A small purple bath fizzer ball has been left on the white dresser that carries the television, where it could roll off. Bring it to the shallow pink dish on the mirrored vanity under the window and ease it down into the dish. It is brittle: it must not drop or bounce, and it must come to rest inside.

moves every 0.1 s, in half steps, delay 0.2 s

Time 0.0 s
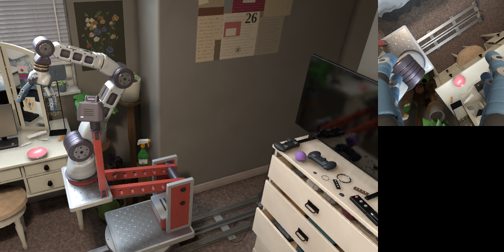C531 R339671580479596481402480508126t518426647i518574647m482574647r482426647e422658634

hold
B498500500
B491500500
B482500500
B472500501
B463500501
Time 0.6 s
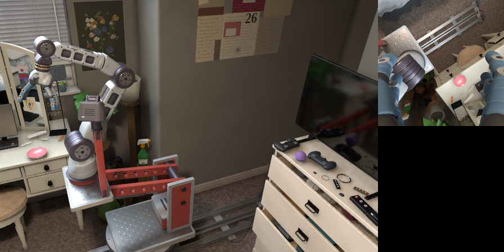C531 R343671582479596481402480508126t518426647i518574647m482574647r482426647e425658636

B455500501
B448500500
B442500501
B437499501
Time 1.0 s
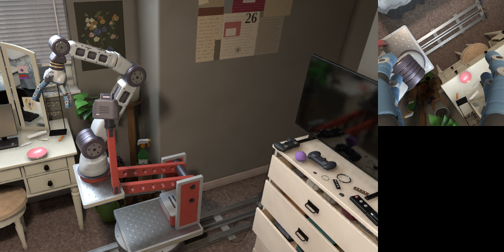C531 R359671589479596481402480508126t518426647i518574647m482574647r482426647e442658643

B433499501
B431500501
B429501501
B428500501
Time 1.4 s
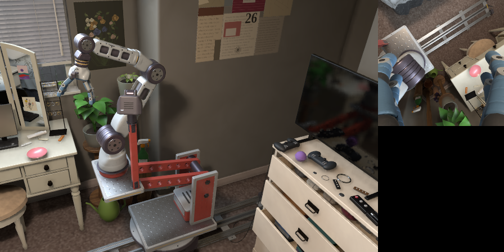C531 R384671601479596481402480508126t518426647i518574647m482574647r482426647e467658655

B428500501
B431500501
B434500501
B439500501
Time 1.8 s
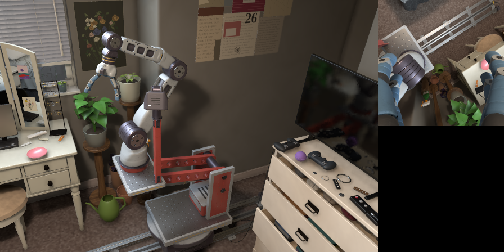C531 R414671615479596481402480507126t518426647i518574647m482574647r482426647e494658668

B444501501
B451501501
B458500501
B466500501
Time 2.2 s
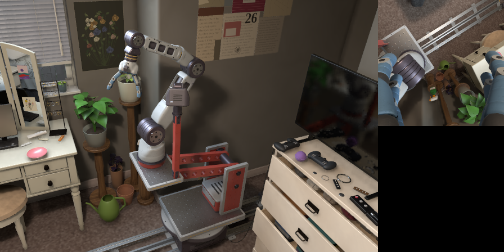C531 R433671623479596481402480507126t518426647i518574647m482574647r482426647e516658678

B474500500
B483500500
hold
hold
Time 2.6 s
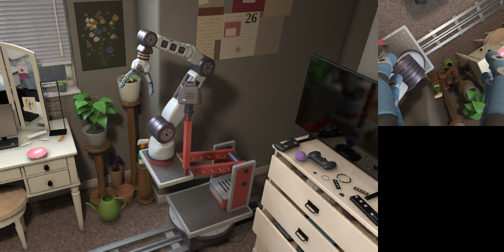C531 R444671628479596481402480507126t518426647i518574647m482574647r482426647e526658683

hold
hold
hold
R492500482498496502500t500501500i500499500m500499500r500501500
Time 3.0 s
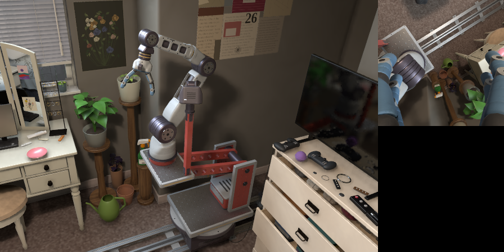C531 R444671628479596481402480507126t518426647i518574647m482574647r482426647e526658683

R483500460494492504500t500505500i500495500m500495500r500505500
R477500435490488506500t500508500i500492500m500492500r500508500
R478500417486486508500t500510500i500490500m500490500r500510500
R484502402484484508500t500510500i500490500m500490500r500510500
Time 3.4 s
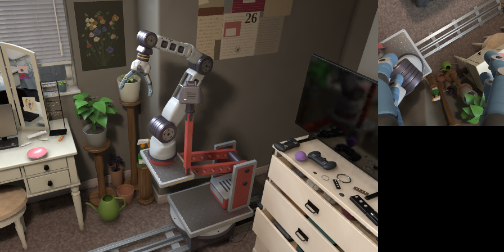C531 R440671618477594475403477502119t518432647i518567647m482567647r482433647e519656688

R494502390482482506500t500508500i500489500m500489500r500511500
R507500386480482504500t500506500i500489500m500489500r500511500
R517500386480482502500t500505500i500489500m500489500r500511500
R528500389480482502500t500506500i500489500m500489500r500511500
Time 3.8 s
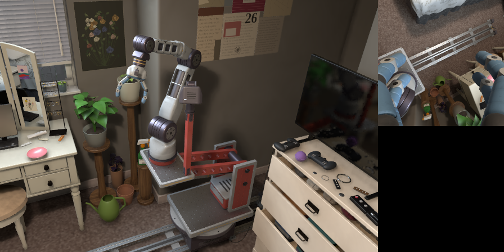C531 R439671598477590463404473494098t518442647i518556647m482556647r482444647e502651693

R538500391480482500500t500507500i500490500m500490500r500510500
R552500397482482498500t500508500i500496500m500496500r500504500
R560500401482482496500t500508500i500496500m500496500r500504500
R570500410482480494500t500499500i500499500m500499500r500501500
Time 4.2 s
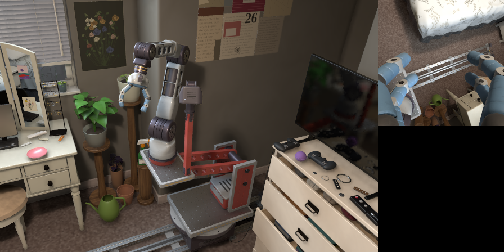C531 R447671575483584449405472485079t518450647i518545647m482545647r482455647e487647691

R580500418482480494500t500506500i500484498m500484498r500516498
R588500426484482492500t500499500i500499500m500499500r500501500
R593500434486482490500t500503500i500501500m500501500r500499500
R601500446488482490500t500502499
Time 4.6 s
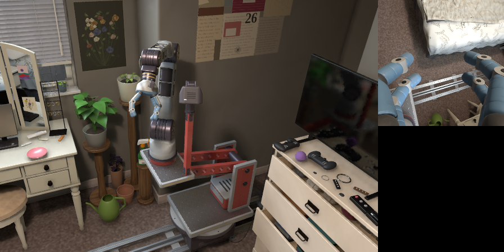C531 R466671555495578437407474475067t518454647i518538646m482538646r482463646e476644687

R607500456490480490500
R611500466492480488500t500502500
R613498476494480488500
R614498487496482488500
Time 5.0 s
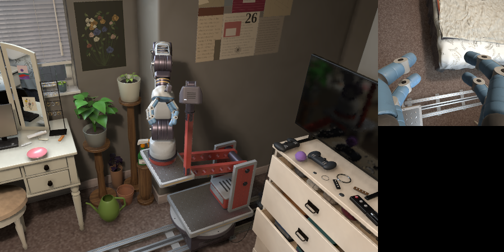C531 R489671546510574433409479464070t518457646i518542647m482542647r482458647e468642680

R614496493498482486500
R614496501498480486500
R614496507500480488500
R614494513502482490500
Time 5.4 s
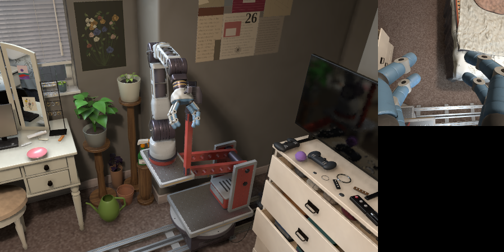C531 R510670545523572434412486454070t518457647i518542647m482542647r482458647e464641673

R614496519504482490500
R613496527504480490500
R611496530504480490500
R609496536504480492500
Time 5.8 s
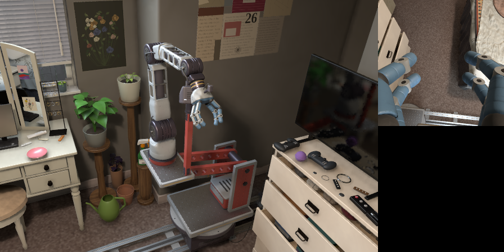C531 R534669548536571440418492443070t518457647i518542647m482542647r482458647e463639665

R607500540504480494500
R605504546502478494500
R603506550502478494500
R601508554502478496500
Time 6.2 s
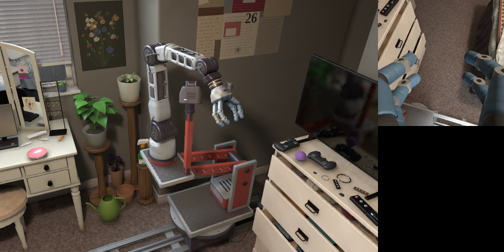C531 R560670559548571448429497430070t518457647i518542647m482542647r482458647e464638658

R597514558502476498500
R593520564502476498500
R589528566502476496500
R585538568500478496500
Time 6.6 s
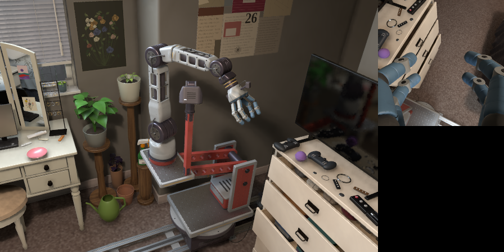C531 R581673571557571458441499419070t518457647i518542647m482542647r482458647e468638653

R577548568500478498500
R569560568500480498500
R563574561498482496500
R557584553498484494500
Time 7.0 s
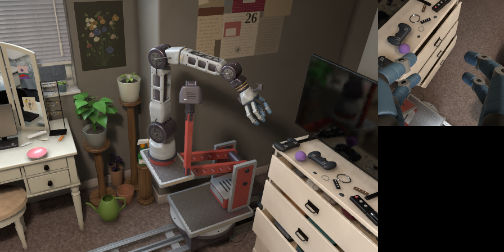C531 R595682584563570465452500412070t518457647i518543647m482542647r482458647e473637650

R555592543498486494500
R553596533498488494500
R554598523498490494500
R554592515500492494500
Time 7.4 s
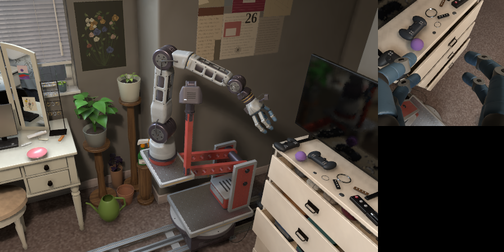C531 R608701594568567471461499408070t518457647i518543647m482542647r482458647e480638647

R552580509500494496500
R542562505498496496500
R532546503
R518526500
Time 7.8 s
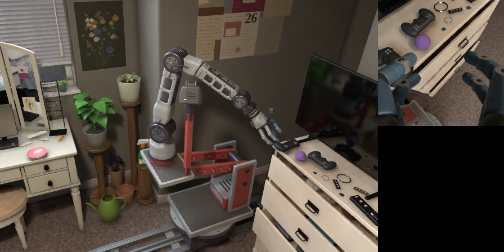C531 R619719596572564473465500406070t518457647i518543647m482542647r482458647e492640642

hold
hold
hold
R518502506502498504500t500501500i500499500m500499500
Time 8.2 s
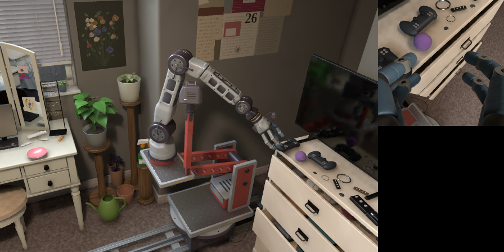C531 R621721596572564473465500406070t518457647i518543647m482543647r482458647e495640642

R538508515502494508500
R558516521504492512500
R568518522506492512500
R572526518504494512500
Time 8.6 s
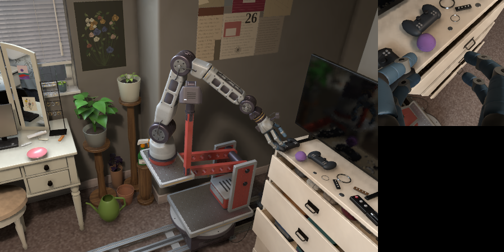C531 R629723599569569478469500405068t518458647i518542647m482542647r482458647e502642640

R566528513504496510500
R550528505502496508500
R534524499502498506500
R518514498
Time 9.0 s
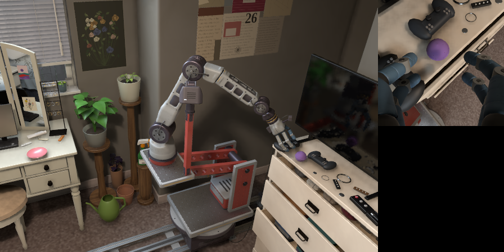C531 R641729601564574481472500404068t518458647i518542647m482542647r482458647e516647637

hold
R500500500
R500500500
R502502500t500502500i500498500m500498500r500502500
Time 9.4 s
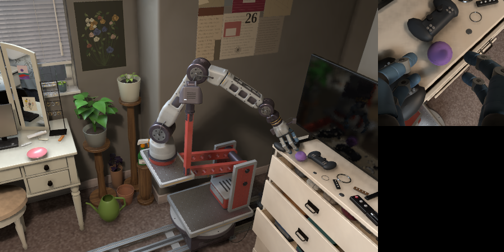C531 R643730601564575481472500404068t518458647i518542647m482542647r482458647e519649637

R510512498t500505500i500495500m500495500r500505500
R520524496
R528534493t500505500i500495500m500495500r500505500
R530538493t500505500i500495500m500495500r500505500
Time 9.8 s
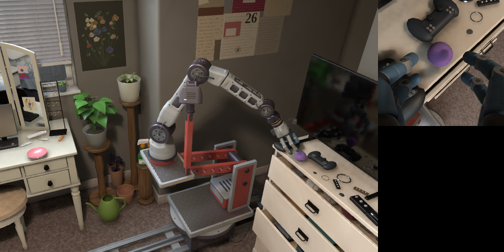C531 R645733601564575481472500404061t518461647i518539647m482539647r482461647e521650636

R530536493t500505500i500495500m500495500r500505500
R526530495t500505500i500495500m500495500r500505500
R520524494t500506500i500495500m500495500r500505500
R514516496t500506500i500495500m500495500r500505500
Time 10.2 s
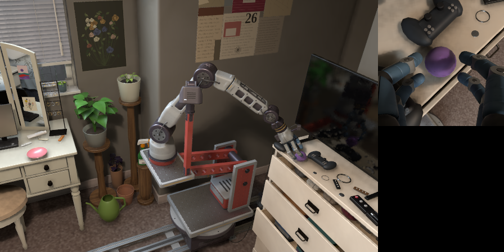C531 R652741599564575481472500404049t518468647i518533647m482533647r482467647e528655634

R508510498t500506500i500494500m500494500r500505500
Rt500506500i500494500m500494500r500506500
Rt500506500i500494500m500494500r500506500
Rt500501500i500499500m500494500r500506500
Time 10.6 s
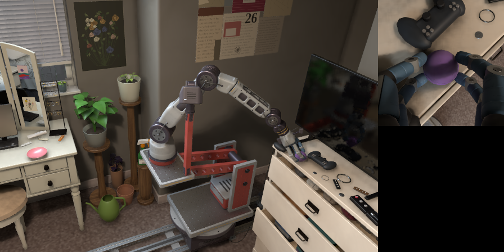C531 R653742599564575481472500404037t518474647i518527647m482527647r482473647e531656634

Rt500502499i500497499m500498499r500502499
Rt500506498i500492498m500493498r500506498
R498500500t500509497i500488496m500489496r500510496
R494490502i500489497m500489497r500510497
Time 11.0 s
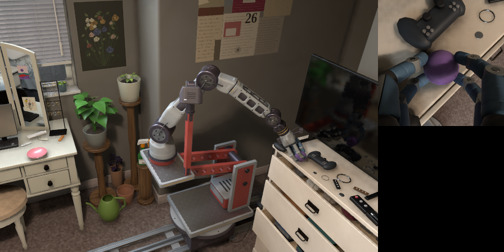C531 R653742599564575481472500404036t518474647i518527647m482526647r482474647e531656634

R488478502
R478464506
R470452507
R462436509t500509498i500488497m500488497r500511498
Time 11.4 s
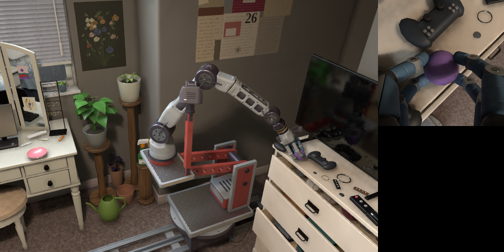C531 R650737599564575481472500404034t519475647i518526647m482525647r482475646e527654634

R454424509500500498500t500510497i500487496m500487496r500512497
R444412509i500485496m500486496r500513497
R438406507t500510497r500513496
R436404505500502498500
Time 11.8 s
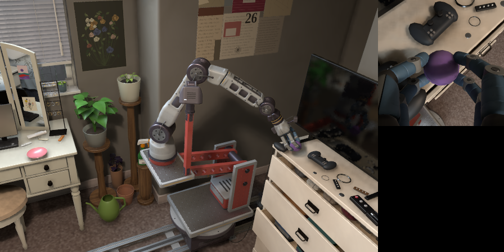C531 R641723601565574481472500404034t519476647i518526646m482525646r482475646e514647638

R434404503498504498500
R432406496498504498500
R432406492500506498500
R430408486500506498500
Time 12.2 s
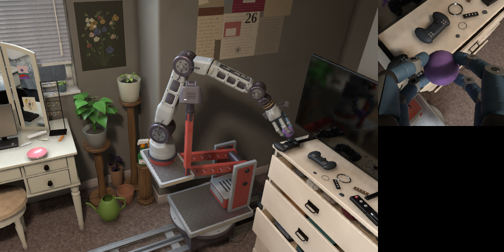C531 R625701601566572479470500405033t519476647i518525646m482525646r482475646e497641642

R428412482498508498500
R425418470498510498500
R423424462500512498500
R421434450500516500500
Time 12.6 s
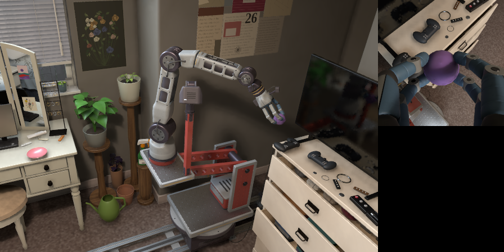C531 R611684598566571475465500406033t519476647i518525646m482525646r482475646e482638646

R419446442500518500500
R417458434500520500500
R416468428500522500500
R416478426498524500500
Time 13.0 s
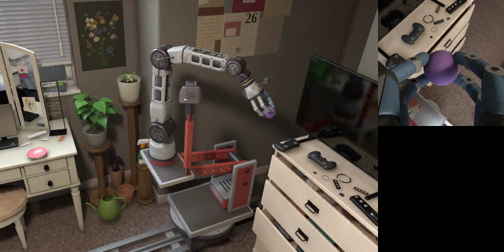C531 R594672586563571468454501411033t519476647i518525647m482525646r482475646e472637650

R414484426498526500500
R412490428500526502500
R410496428500526502500
R407500432498526500500
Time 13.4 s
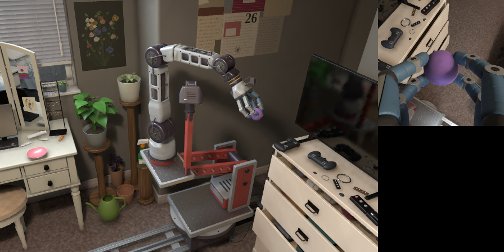C531 R573669568555571456437501422033t519476647i518525647m482525646r482475646e467638654

R405504434498526500500
R405506436500528502500
R403508438500528502500
R401512444500528502500
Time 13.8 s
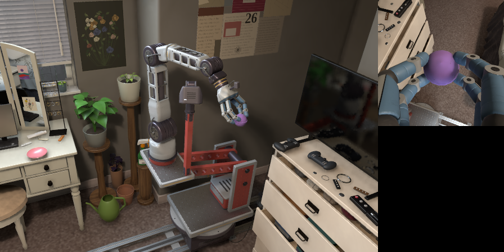C531 R553669554546571446423500436033t519476647i518525647m482525646r482475646e464638659

R397514448500528500500
R397514450500528500500
R397516452498528502500
R397520456498528502500
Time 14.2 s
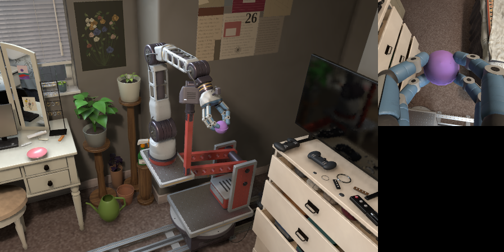C531 R534672544536571439414501450033t519476647i518525647m482525646r482475646e465639664

R395522460500528502500
R393524464500528500500
R393524466500528500500
R393528470500528502500
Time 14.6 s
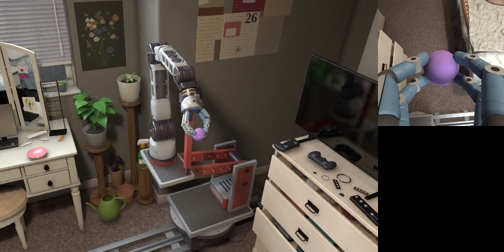C531 R511676535523571433405501467033t519476647i518525647m482525646r482475646e467639666

R395530470500528502500
R401530476500526502500
R408530480500524502500
R424526484500520502500
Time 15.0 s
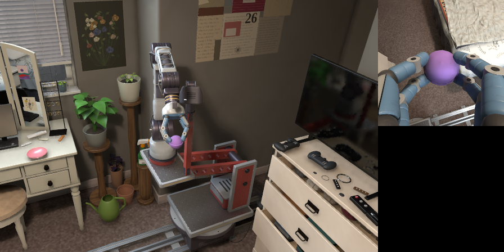C531 R486683529509571430401500488033t519476647i518525647m482525646r482475646e470639667

R440520489500516500500
R466510495
hold
R500500500
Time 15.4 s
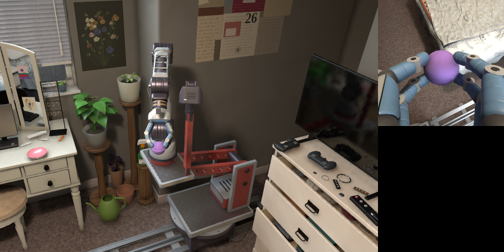C531 R476686527502571430400501497033t519476647i518525647m482525646r482475646e472639665

hold
R498500500500502502500
R480506498500506502500
R458516495500510500500t499510497i501486496m501486496r501513496
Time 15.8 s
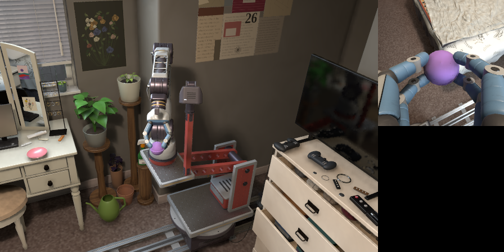C531 R475687527501571430400500498033t519476647i518525647m482525646r482475646e472639665

R432524492500516500500
R418530494500520500500
R406534496500522500500i501486496m501485496r501513496
R400536498500524500500
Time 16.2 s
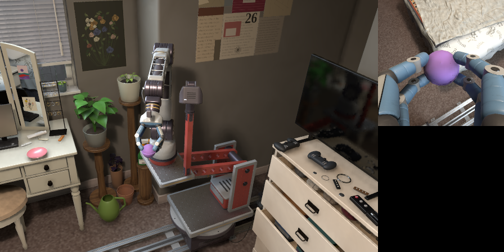C531 R463691526494571430400500508033t518476647i518525646m482525646r482475646e474638663

R396538502500524500500
R396542506500524500500
R396542508500524502500
R398542512502524502500
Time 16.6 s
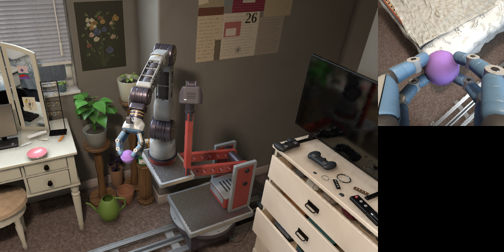C531 R438700526482571432404501527033t518476647i518525646m482525647r482475646e475638659

R398542516502524500500
R400540520502524500500
R399542522502522500500
R401542526500522500500
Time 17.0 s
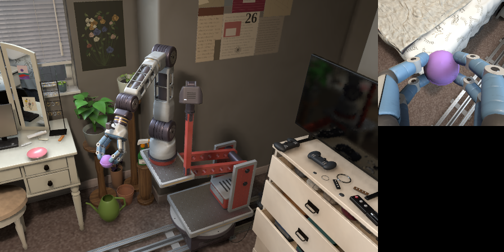C531 R416709530471572437409500542033t518476647i518525646m482525647r482475646e474638652

R401544530502524500500
R403542534502524500500
R403542536502522500500
R405542540502522500500
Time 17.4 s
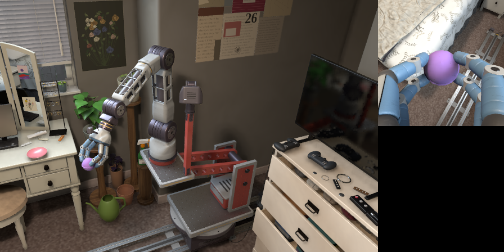C531 R398717535463573443416501555033t518476647i518525646m482525647r482475646e469638645

R407540544502522500500
R409540548502522500500
R411542552502520500500
R411542554502520500500
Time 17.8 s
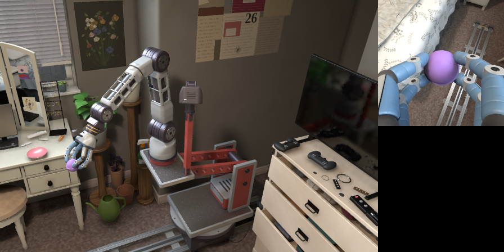C531 R378726545455574450426500567033t518476647i518525646m482525647r482475646e463638639

R413542558502520500500
R415540560502522498500
R419540564502522498500
R421540566502520498500
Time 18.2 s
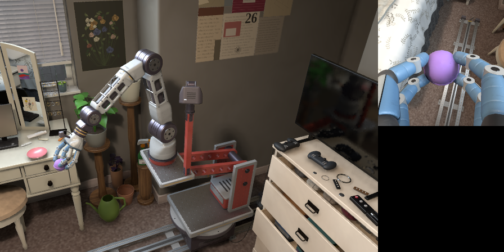C531 R357736558448575459438501579033t518476647i518525646m482525647r482475646e454640635

R422542570502520498500
R424542572502520498500
R428540574502520500500
R430538578502520498500
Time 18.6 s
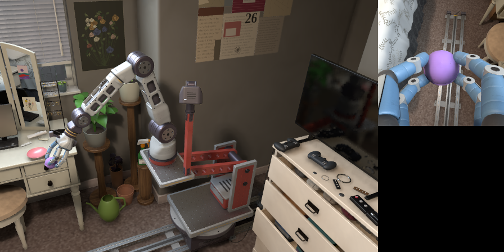C531 R343744571445576466448501586033t518476647i518525646m482525647r482475646e444643632

R432540581502520498500
R434540583502520498500
R438538585502518498500
R442538589502518498500
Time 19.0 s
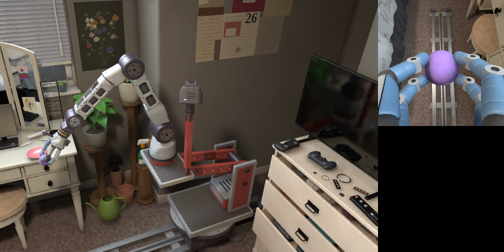C531 R329753588442578475461500592033t518476647i518525646m482525647r482475646e433646633

R446540591502518498500
R448538593502520498500
R450538595500520496500
R454538593500518496500
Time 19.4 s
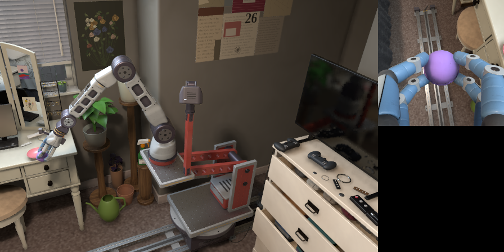C531 R315762609441579485476500597033t518476647i518525646m482525647r482475646e423651636

R458534589500516498500
R466530581502514498500
R475524567502512498500
R483520550500510498500
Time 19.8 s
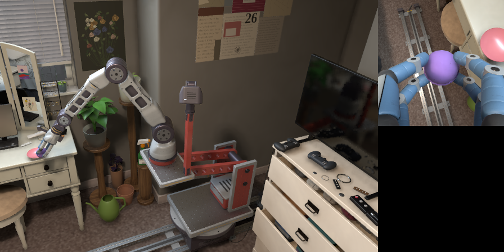C531 R307769627442581492486500599033t518476647i518525646m482525647r482475646e414655641

R489510528500506500500
hold
R500498502
hold
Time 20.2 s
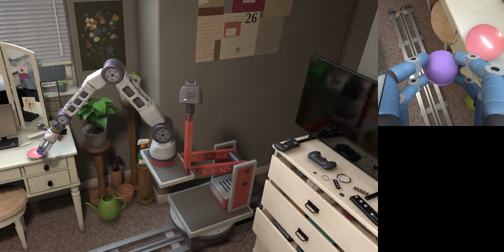C531 R305771632442581494490500599033t518476647i518525646m482525647r482475646e411657643

R500500502
R490504514500502500500
R475506527500506500500
R463512543500508500500
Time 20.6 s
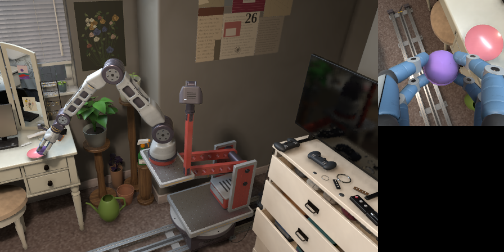C531 R305772633442581494490500600033t518476647i518525646m482525647r482475646e411657644

R455514555500510500500
R448522567500512500500
R444528573500512500500
R442536575500512500500
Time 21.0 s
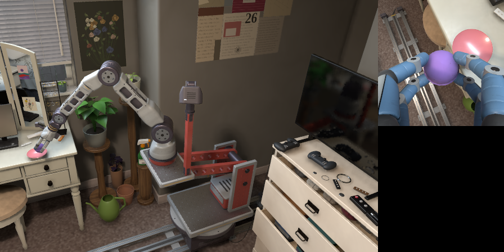C531 R294776646442581499499500600033t518476647i518525646m482525647r482475646e404663647

R446540571500510500500
R457542555500508500500
R469538537502506502500
R480530522
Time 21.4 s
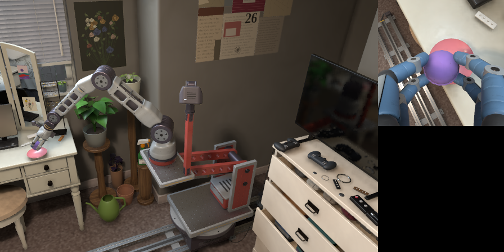C531 R284784660442582503505500600033t518476647i518525646m482525647r482475646e394672653

R488522512500502500500
R494512506
hold
hold
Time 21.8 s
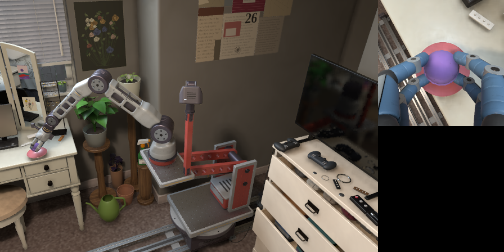C531 R281788662442581504507500600033t518476647i518525646m482525647r482475646e390677655

hold
R500506500
R500512500
R500520500
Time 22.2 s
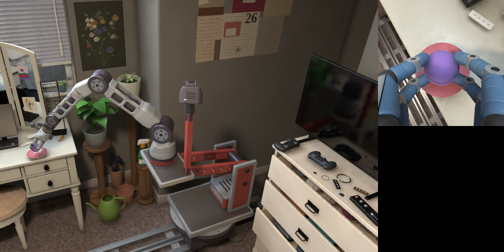C531 R281789662442581504507500600033t518476647i518525646m482525647r482475646e390677655

R500520500
R498518502
R498512502
R500512500
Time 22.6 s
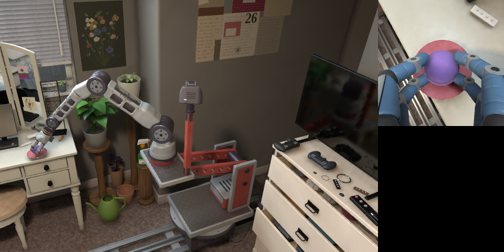C531 R281793662442581504507500600033t518476647i518525646m482525647r482475646e388679655

R500510500
R500508500
R500506500
R502506500
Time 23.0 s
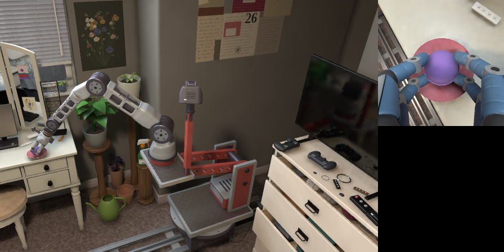C531 R281795662442581504507500600033t518476647i518525646m482525647r482475646e387681655

R500504500
R500504500
hold
hold
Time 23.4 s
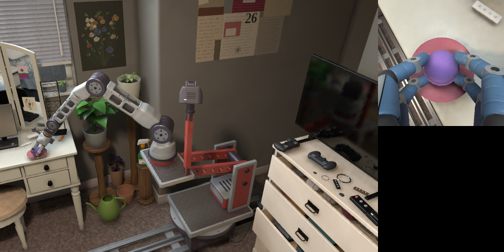C531 R281795662442581504507500600034t518476647i518525646m482525646r482475646e387681655

Rt500505499i500492498m500492498r500506499
R500502500t500501500i500499500m500499500r500501500
Rt500499500i500501500m500501500r500499500
hold
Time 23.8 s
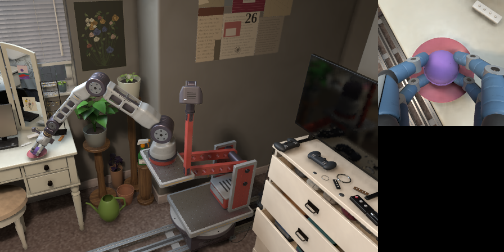C531 R281795662442581504507500600035t519475647i518526647m482526647r482474647e387681655

Rt500499500i500501500m500501500r500499500
Rt500499500i500501500m500501500r500499500
Rt500495500i500505500m500505500r500495500
R500500500t500494500i500505500m500505500
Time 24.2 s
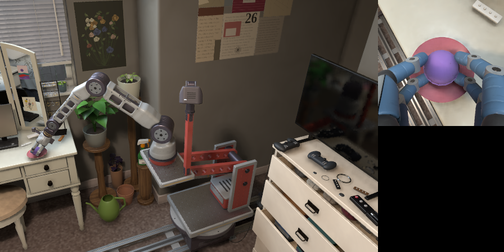C531 R281796662442581504507500600038t519474647i518528647m482527647r482473646e387681655

R502496500t500496500i500503500m500503500
R504494500r500499500
R506488500i500499500
R512480500
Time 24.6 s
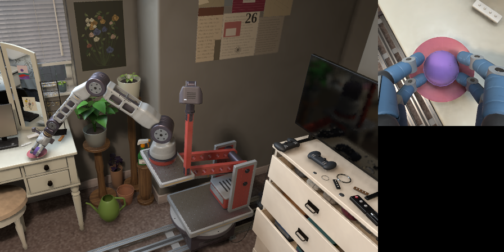C531 R282795662442581504507500600047t519469647i518532647m482531647r482469646e387680655

R520466498500500502500
R530456497
R540444497500500504500
R546434497500500504500
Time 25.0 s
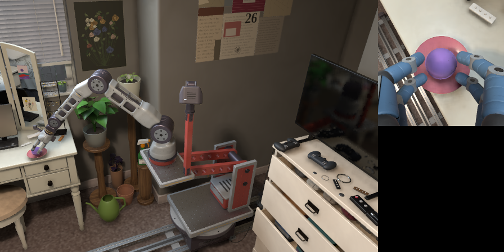C531 R286789662441581504507500600046t519469647i518531647m482531647r482469646e392675655

R550430497500500504500
R548436497
R540448497500500502500
R530460499
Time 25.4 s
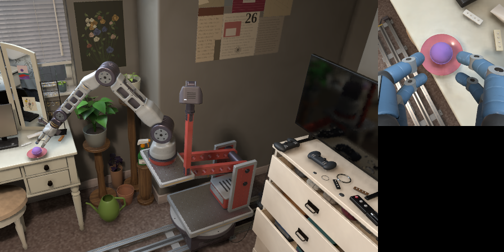C531 R297773661439579504507500600046t519469647i518531647m482531647r482469646e404662654

R518478498
R506492500
hold
hold
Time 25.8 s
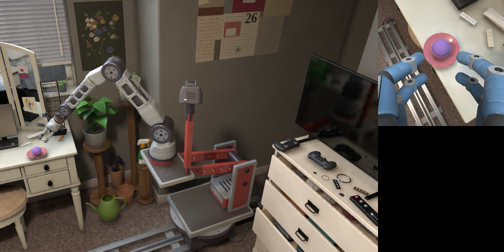C531 R300769661438579504507500600046t519469647i518531647m482531647r482469646e410658654

hold
hold
hold
hold
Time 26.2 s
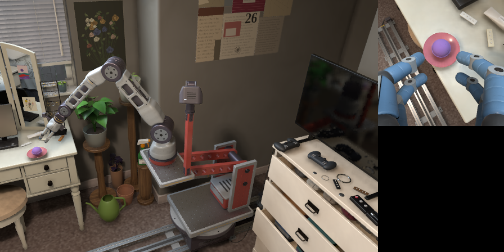C531 R300769661438579504507500600046t519469647i518531647m482531647r482469646e410658654

hold
hold
hold
hold
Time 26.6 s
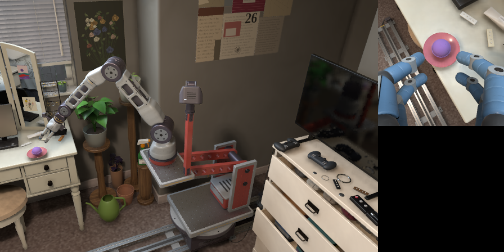C531 R300769661438579504507500600046t519469647i518531647m482531647r482469646e409658654

hold
hold
hold
hold
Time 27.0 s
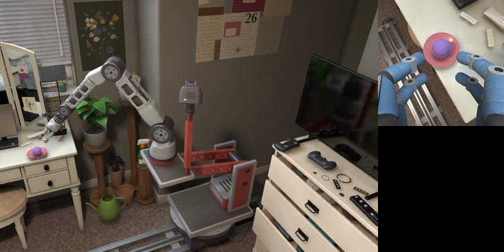C531 R300769661438579504507500600046t519469647i518531647m482531647r482469646e409658654

hold
hold
hold
hold
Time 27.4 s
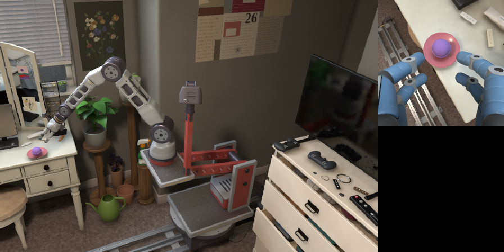C531 R300769661438579504507500600046t519469647i518531647m482531647r482469646e409658654

done
